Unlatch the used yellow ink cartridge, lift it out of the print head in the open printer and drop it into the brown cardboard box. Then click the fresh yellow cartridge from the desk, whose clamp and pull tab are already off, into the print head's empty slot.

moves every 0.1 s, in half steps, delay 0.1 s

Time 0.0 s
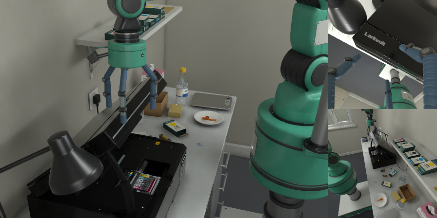C526 R478616477501599490418507557128e580486534

hold
R507498498500488503500
R518492495502470507494
R529488492503452511500
R538486492506438514491
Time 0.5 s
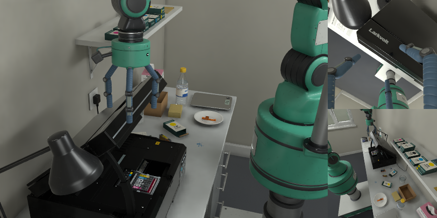C526 R480615476499600490410503544128e583485534

R544488492508432515500
R544488492508430515496
R547494494510428512500
R547498497513428512497
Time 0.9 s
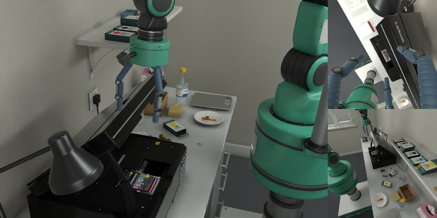C526 R490613475492599494401491492115e593482537

R545502499513430512500
R544510503512430511496
R540518507516430509500
R534524510517430511497
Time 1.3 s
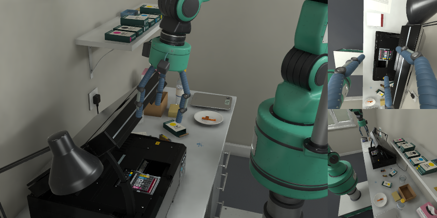C526 R499615475484599498421486441108e603480540

R529530513519430509500
R527536518520430508496
R519538518520432508500
R513540521520432508497
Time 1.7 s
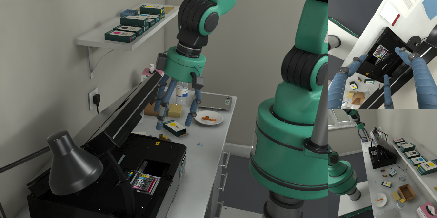C526 R506622478477597502464493407101e607480541

R509540522521432506500
R506542520524432506500
R503540520527432506500
R502540521527434506500
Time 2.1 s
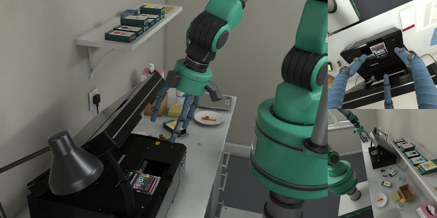C526 R507631483470595505516510402098e608481541

R501542523528434505500
R498542523530434503500
R495542523531434505500
R494542521533434503500
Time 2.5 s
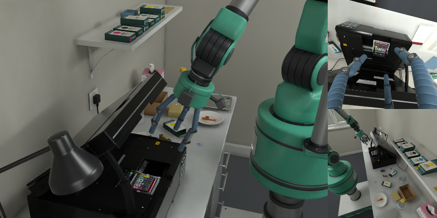C526 R507640487464593509561531427098e606482539

R494540521534434502500
R492540520534436502500
R492540520534436502500
R491540521532438498500
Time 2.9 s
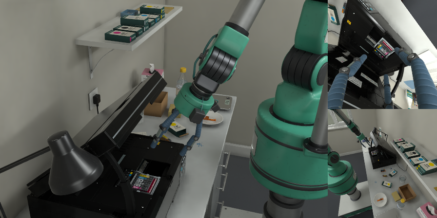C526 R505649492457589512586545475098e601485535

R491542521534438493500
R489540520532436492500
R489540520532436492500
R486540520532438492500
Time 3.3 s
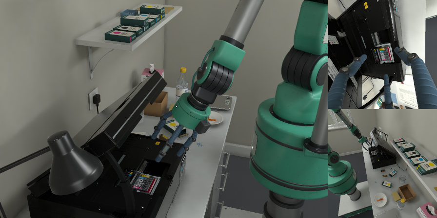C526 R503658496455589513587539531098e594487531

R486540520532438492500
R485540519532436492500
R482538519532436492500
R481538518532438492500
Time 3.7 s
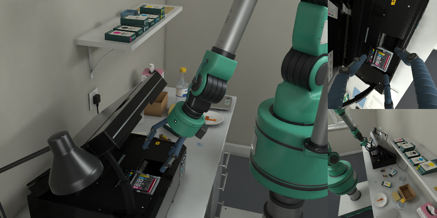C526 R500668501455588513562520576098e585490527

R482532516529446492500
R485522510521458495500
R490512505513474498500
hold
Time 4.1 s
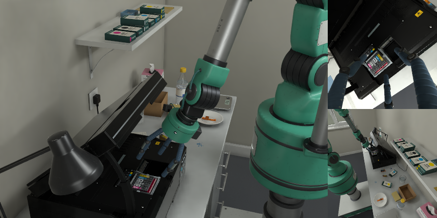C526 R496674504455588513530501595098e577494524

R500500500
hold
hold
hold
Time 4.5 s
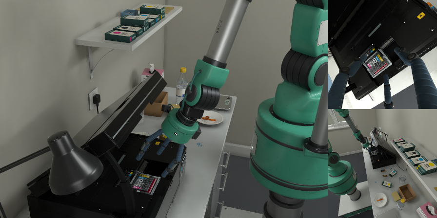C526 R496674504455588513528500596098e576494524

hold
R503508500498500493460
R504516498497500489460
R503518497497500489460
R504516498497500489500
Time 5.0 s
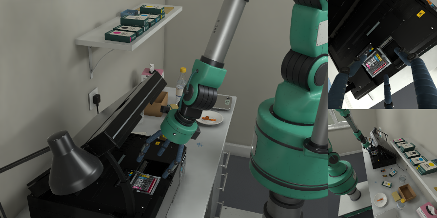C526 R496676504458590512528500596098e574494523

R506518500495500487500
R504518501495500487460
R504516498495500487482
R504518498497500489500
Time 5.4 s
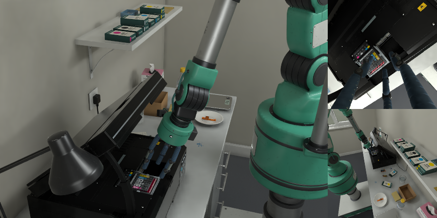C526 R497680503466594510528500596058e567494522

R500520500498500493500
R499518501
R497514500
R497510500
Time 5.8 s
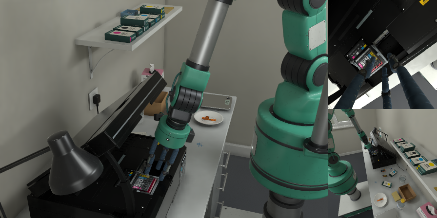C526 R497684503472596508528500596044e562495521

R496504502
R493502502
R490502502
R490502502
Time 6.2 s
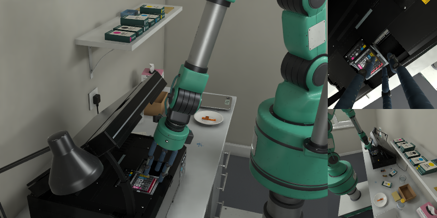C526 R497685504472596508528500596044e560496521

R489502503
R490502505
R489500503
R489500503
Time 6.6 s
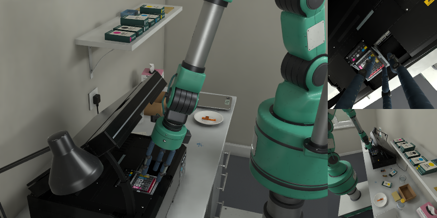C526 R495685504472596508528500596044e559497521

R486500503
R483500503
R483498503
R484496502
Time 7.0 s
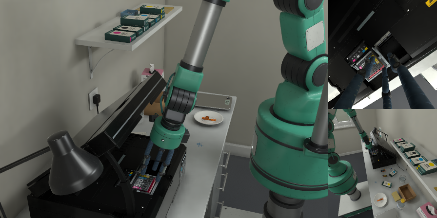C526 R494685504473596507527501596047e558496521

R489494500
R489490500
R494486500
R500486497
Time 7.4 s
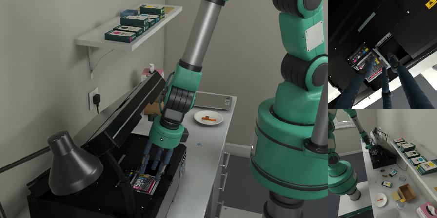C526 R494685505473596507528500596046e558496522

R503484497
R503484497501504501496
R501488496499512501500
R500494494494522500492
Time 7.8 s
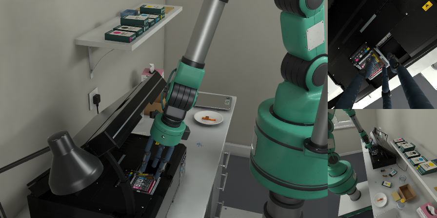C526 R494682504472596508529500596044e561494522

R498496493492526500500
R498500493492528500488
R498500493492530500500
R498500493490530502496
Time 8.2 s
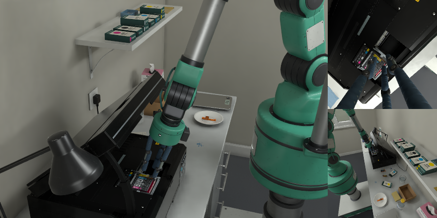C526 R494681503473596508546505589032e561494521

R498500493490530502500
R498500493492530500500
R498500493494524500500
R498500496494516500500
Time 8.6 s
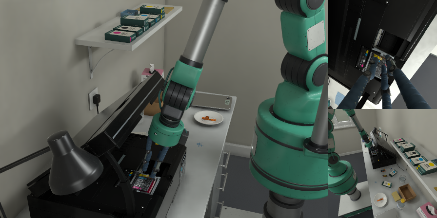C526 R494681501474596508565511575028e561494521

R500500497497508500500
R500500500500502500497
R500500500500500500500
hold
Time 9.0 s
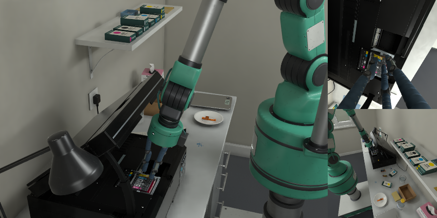C526 R493681500475597508571513569028e561495521

R500500500500500500497
hold
hold
hold
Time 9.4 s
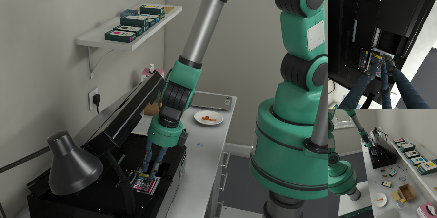C526 R493681500475596508571513569025e561495521

R499506501
R499512501
R497514500
R497510500
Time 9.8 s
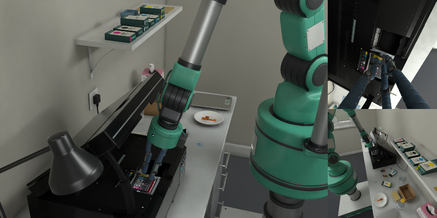C526 R493683500475597508571513569025e560496520

R499506501
R499504501
R500504500
hold
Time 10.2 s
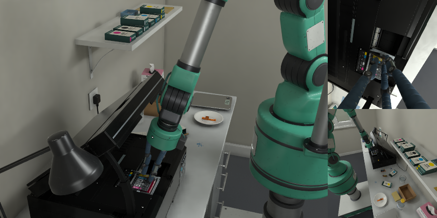C526 R493684501475597508571513569025e559497520

hold
R499504501500500500475
hold
hold
hold
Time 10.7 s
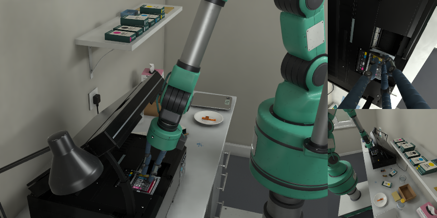C526 R493684501475597507571513569025e558497520

hold
hold
hold
hold
R497496500
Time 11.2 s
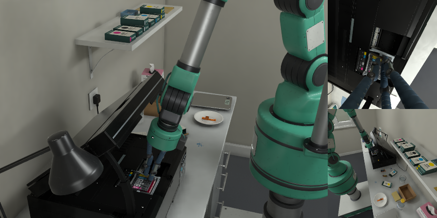C526 R493685501475597507571513569013e558497520

R497492500
R496486502
R496482502
R497480500
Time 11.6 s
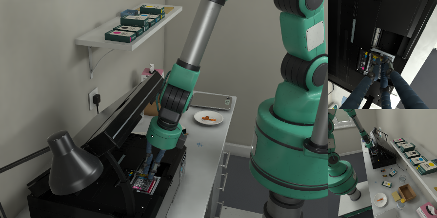C526 R492683501475597507571513569014e559496520

R500478500
R503474500
R507470498
R513466495502500504500
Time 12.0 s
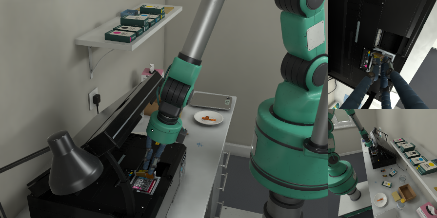C526 R492678501475596507571513569013e562493522

R521466495503500511500
R531464496505500515500
R540464499506500517500e565480507
R544464500508500518500
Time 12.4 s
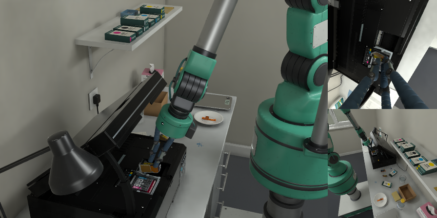C526 R498670500466594510569518570013e573489524

R544466500506500520500
R531478502
hold
hold
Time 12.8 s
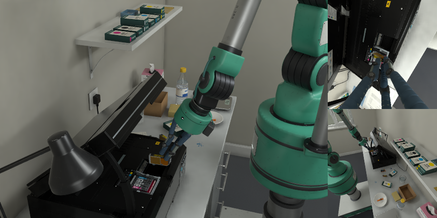C526 R506664500456589513567523571013e586486526

hold
hold
hold
R505500527502502504500
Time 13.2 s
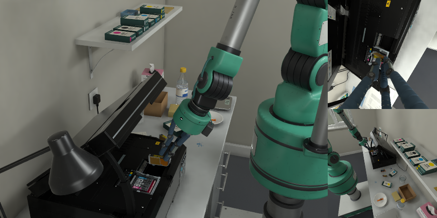C526 R505665500457589513567522571013e586486526

R507500556502506507500
R510498583502508507500
R511500599504508507500
R513502606505508510500
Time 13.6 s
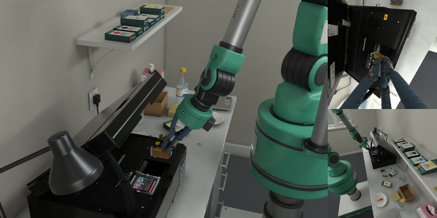C526 R507665514454587515569524568013e589486532

R512500607506510511500
R512500607506510511500
R510500606506510508500
R509500607506512508500
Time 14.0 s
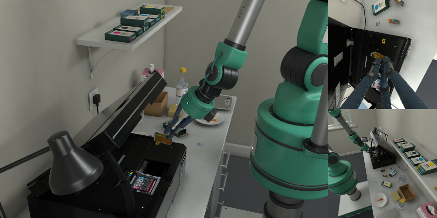C526 R509666537449584520571528564013e597488543

R504502603504512507500
R502504603504512507500
R499504603506512505500e511514524
R496508601504512504500
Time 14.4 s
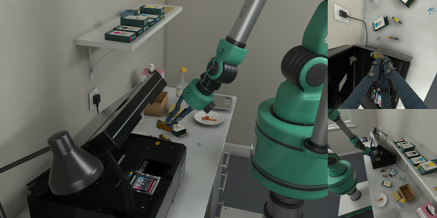C526 R510666560447581526575530559013e605492551

R494510599503512503500
R492508599503512503500
R487510598503512500500
R484512598501514499500
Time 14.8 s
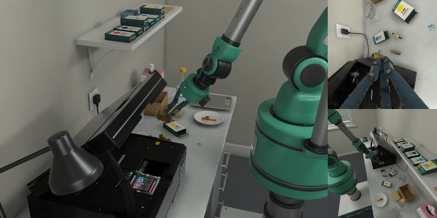C526 R509669581448580530579531553013e607496556

R483512597501514499500
R484512595503512500500
R483512597503512500500
R484512598501514499500e460512534
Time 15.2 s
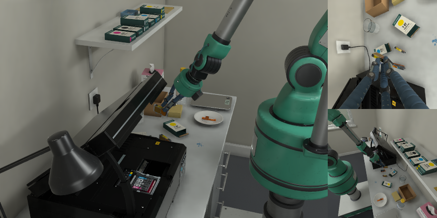C526 R506672602452581534583530546013e603500561

R483512597501514499500e456510538
R483512597501512499500
R486512597501512499500
R483512597500514500500
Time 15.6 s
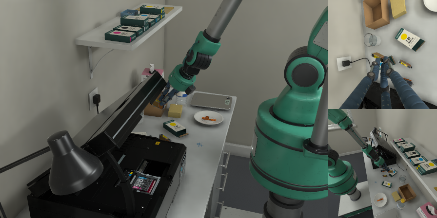C526 R502675623456581538587530538013e595504568

R483514597500512500500
R483512597501512499500
R483512597501512499500
R483512597501512499500
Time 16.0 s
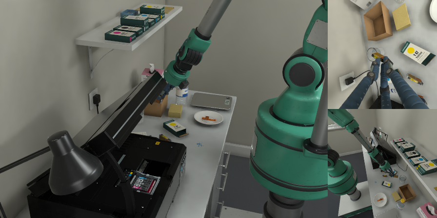C526 R499678644460582541591529530013e587508578

R484512598501512499500
R483514597501512499500
R483512597501514499500
R483512597501514499500
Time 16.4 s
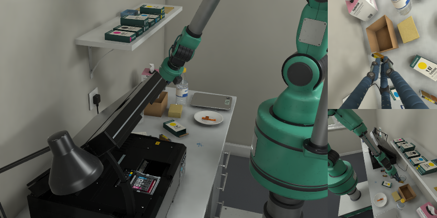C526 R496681665465583543593528522013e578511591

R483512594501512499500
R487512575501508501500
R490506554501506501500
R495500528
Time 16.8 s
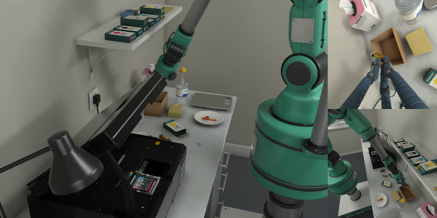C526 R493684683468583546595528515013e570514603

R496500510501502499500
hold
hold
R499524504
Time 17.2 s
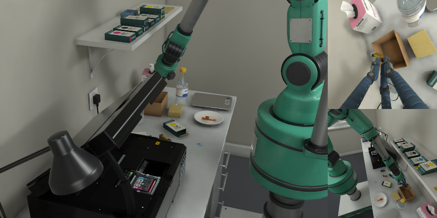C526 R492684685469583547595527514013e567515606

R496550507
R493564510
R495554509501500501522
R497534506e493532510
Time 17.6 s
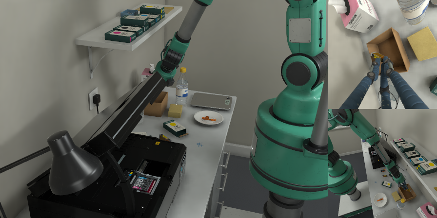C526 R491694687470583547595527513013e565523608

hold
hold
hold
hold
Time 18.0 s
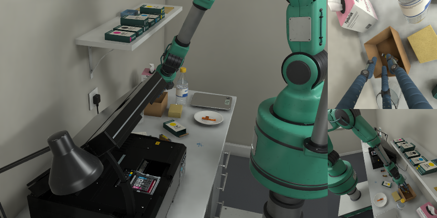C526 R491697687469583547595528514036e564527610

hold
hold
hold
R504478493
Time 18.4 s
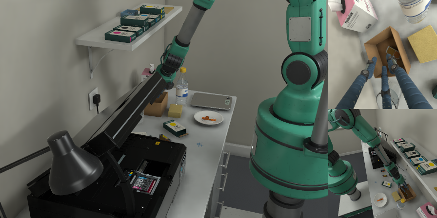C526 R491697687469583547595528514036e564527609

R508458488500500500504
R512438481
R515438473500500500507
R516448463500498500500
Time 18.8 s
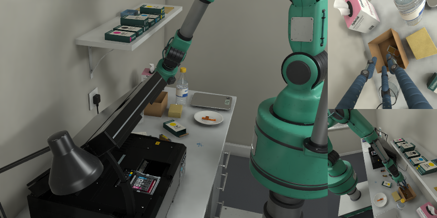C526 R493688684469583547595528514036e567520606

R516468454500498500510
R515492446500496500500
R515508437501496501504
R515514434501496501500
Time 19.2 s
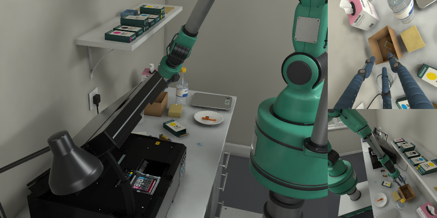C526 R497682673467582547595528516048e573513598

R516518433501494501503
R516518433501494501500e522508463
R516518433501494501504e516506466
R514518433501494501500
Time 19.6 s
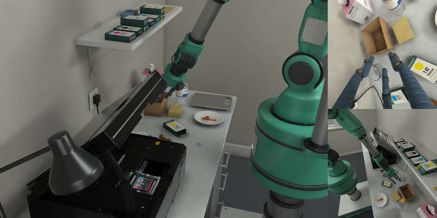C526 R500686659465581547594529520056e578515589

R518518432500494503503
R516516433
R516518433500496500504
R514518433501494501500
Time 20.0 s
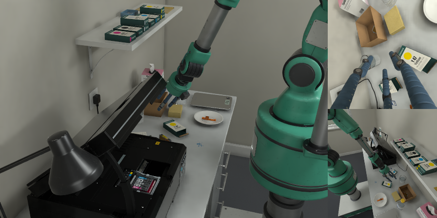C526 R504690644462580547592530523063e582517581

R515518432501494501503
R516518433501494501500
R515518432501494501504
R516518433500494503500
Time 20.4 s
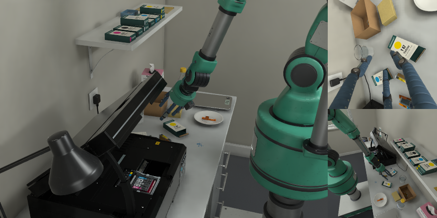C526 R507694629460579547591530528070e584519575

R515518434500494503504
R516518433501494501500
R515518432501494501503
R515518432499494501500
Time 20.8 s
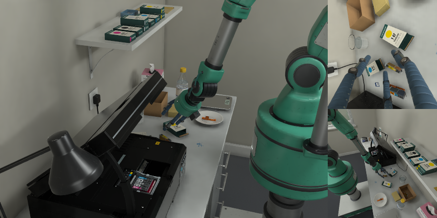C526 R511698614457577546590531532078e585521568

R515516434499494501500
R514514447501496501500
R509510462501496501500
R504504481
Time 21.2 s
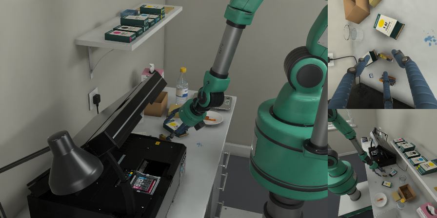C526 R514701601454576546588532535078e585523562

R501502496497498500503
hold
hold
hold
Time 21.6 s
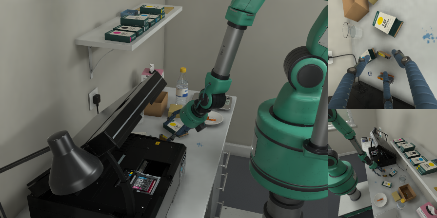C526 R514702600454577545588532536079e586523561

hold
hold
R492512509500500500477
R485526516500500500463
R486530517e459522514
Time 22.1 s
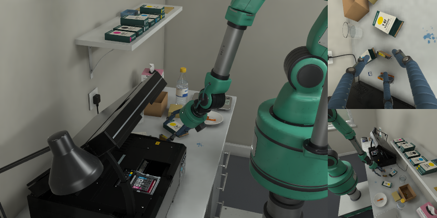C526 R513703601454577545588532536081e585524562

R490526513500500500460e454516514
R492522509500500500460e463516510
R497522503500500500464
R499516501
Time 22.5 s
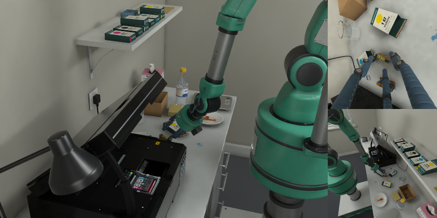C526 R511709604454577545588532536045e576528565

R497516503
hold
R500502500
hold
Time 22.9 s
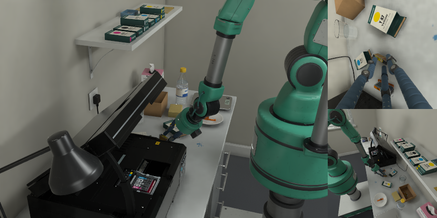C526 R510712604454577545588532536034e575531565

hold
R500500500500500500466
hold
hold
hold
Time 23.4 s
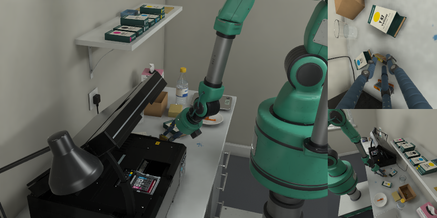C526 R510712604454577545588532536034e575531565

hold
hold
hold
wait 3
R501482499
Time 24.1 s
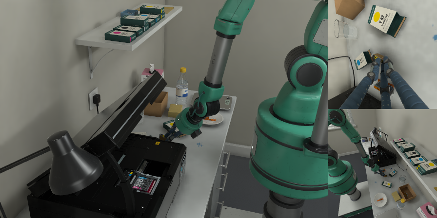C526 R510712604454577545588532536013e575531565

R504462496
R505444491
R507438487501498499500
R506434473501496499500
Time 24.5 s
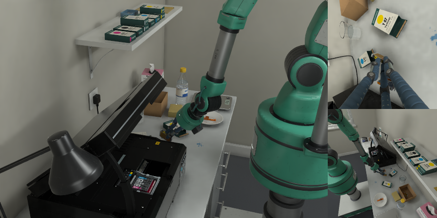C526 R511705603454577544588532536013e579525564

R507434457499494499500
R505434439497492497500
R505434428497488497500
R505436422498486496500
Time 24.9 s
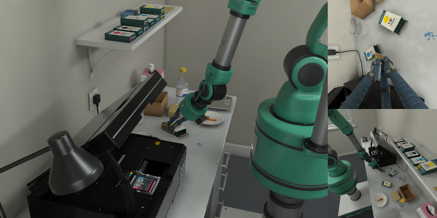C526 R513690594452577542586532540013e589512559

R505436419496486496500
R503438418496488496500
R502442419496488496500
R499448419497486494500
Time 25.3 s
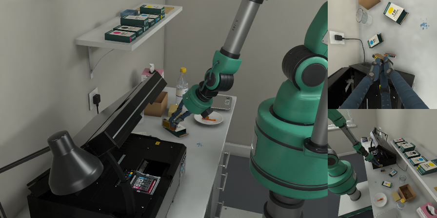C526 R514676577450579536583530547013e598499553

R496456419497486494500
R491466420496488496500
R488476423496490493500
R485486423496490493500
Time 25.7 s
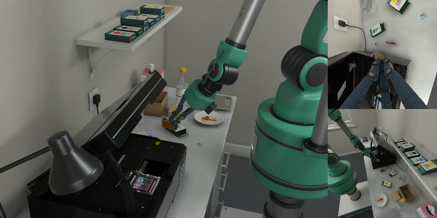C526 R513666559450581531579529554013e601490549

R479494423496490493500
R478498424496490493500
R477500423496490493500
R477502423496490493500
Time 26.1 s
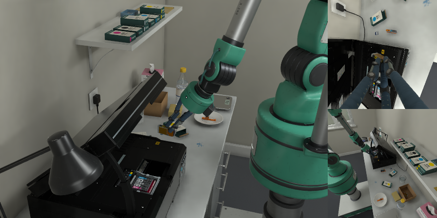C526 R510664543452584526577526559013e596487544

R477504423494490492500
R475504424494490492500
R475502424496490493500
R478502424496490493500
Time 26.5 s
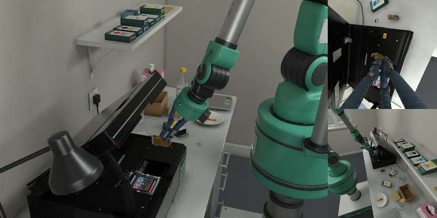C526 R505665526456587520574523563013e588486537

R478502424496490493500
R478502424496490493500
R479502428496492493500
R483502440496494496500
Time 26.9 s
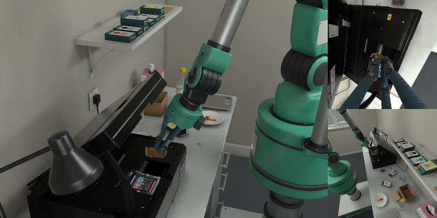C526 R500665510459590515571521568013e582486529

R486502457497494497500
R494500478
hold
hold
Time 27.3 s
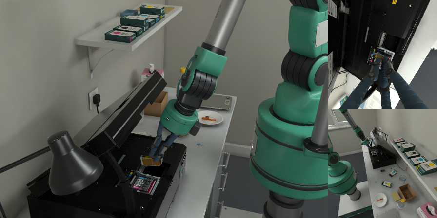C526 R497666500461591512569520570013e578487524

hold
hold
R492512503497500494500
R483524506494500489500
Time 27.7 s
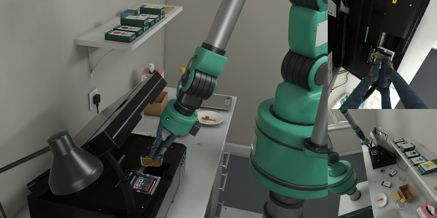C526 R497666500461591512568520570013e578487525

R476532508493502487500
R482528508494502492500
R487526505496500496500
R494522503
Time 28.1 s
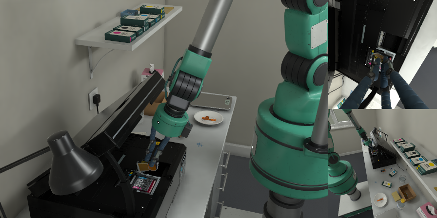C526 R493672501468594508571518569013e569489524

R497516500500500500500
R499512499
R497508497
R498506496
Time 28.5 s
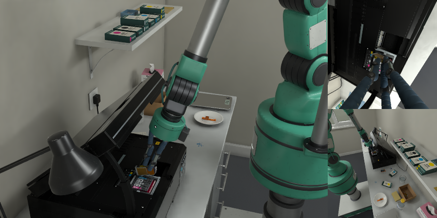C526 R492676502469595508571518569013e565492523

R500504497
R499506499
R499510499
R499514501
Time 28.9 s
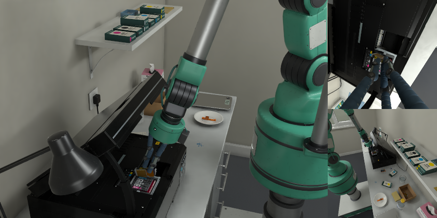C526 R492678501469595508571518568013e564493522

R499514501
R501516501
R500516500
R500512500
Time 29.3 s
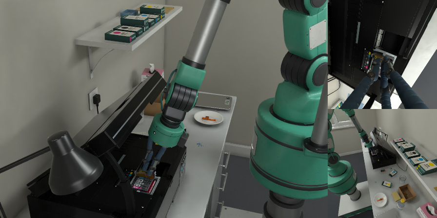C526 R492681501469595508571518568013e562495521

R500510500502500504500e498508493
R500510500502500510500
R501508499502500510500
hold
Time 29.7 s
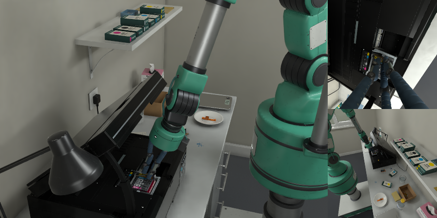C526 R492684501466594509570519569013e562498520

R500500500
hold
hold
hold
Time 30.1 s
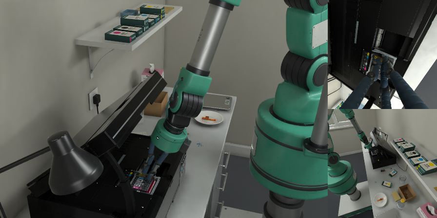C526 R492684501464593509570521569013e564499520

R500500500501500499515
hold
R500500500500500500500
hold
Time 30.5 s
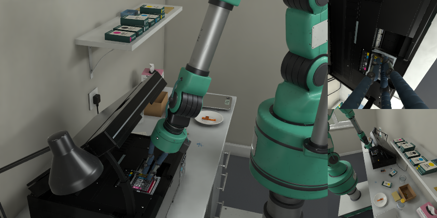C526 R492684501465593509570520569015e563499520

hold
hold
hold
hold
R501490501503498500500
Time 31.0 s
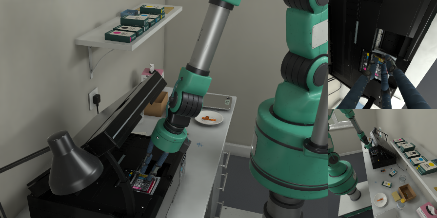C526 R492684501464593509570520569028e563499520

R506480503504498498500
R509482511
R506492520
R503500523
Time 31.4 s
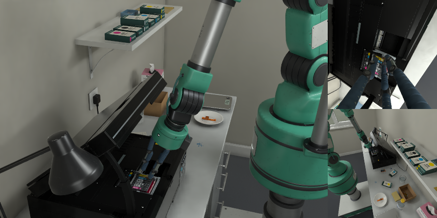C526 R493681502465593510569519570029e565496521

R502506518
R502510510
R501510501
R501508499
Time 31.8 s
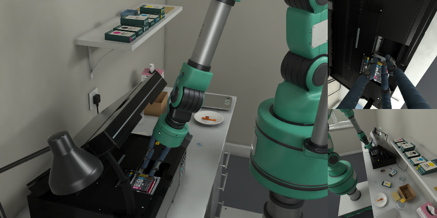C526 R493682506465593510569519570028e565497523

R500506500
R500504500
R500506500
R500506500
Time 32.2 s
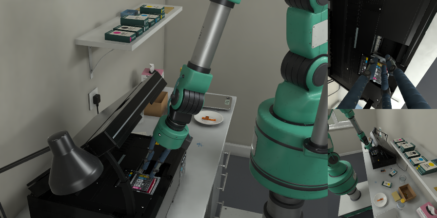C526 R494684506465593510569518570028e564498522

R499506501
R499506501
hold
hold
R506486500501500501504
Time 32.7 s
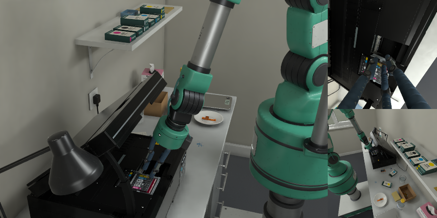C526 R494684506465593510569519570028e564498522

R514464494503500503535
R525448482505500510500
R532446475506500517540
R537446469506500520540
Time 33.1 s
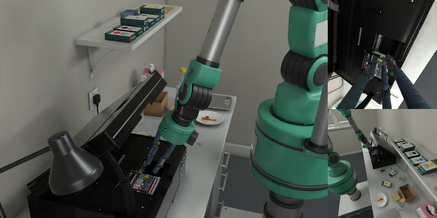C526 R497676503460591512568521570037e571494523

R540444466506500520540
R539446465506500520540
R536448468506500520540
R523468481503500511522
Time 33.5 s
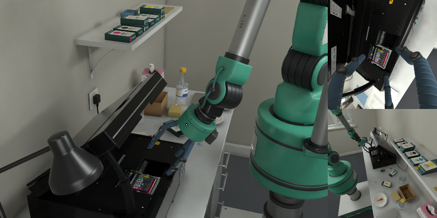C526 R506664496446583516564528571116e588490524

hold
hold
R499500501500500500500
hold
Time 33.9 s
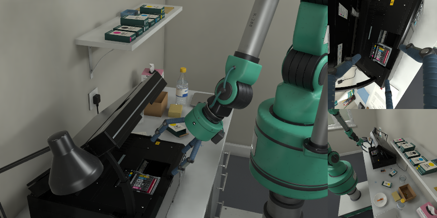C526 R508661494444581517563529572128e593489524

R500500500
hold
hold
hold
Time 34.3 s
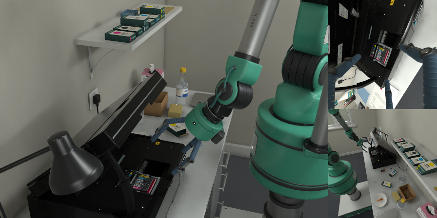C526 R508661494443581517563529572128e593489524

hold
hold
hold
hold
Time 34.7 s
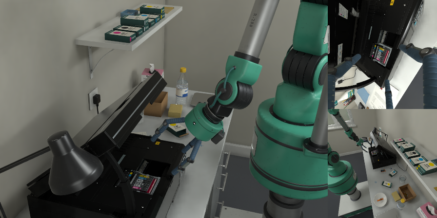C526 R508661494444581517563529572128e593489524

done
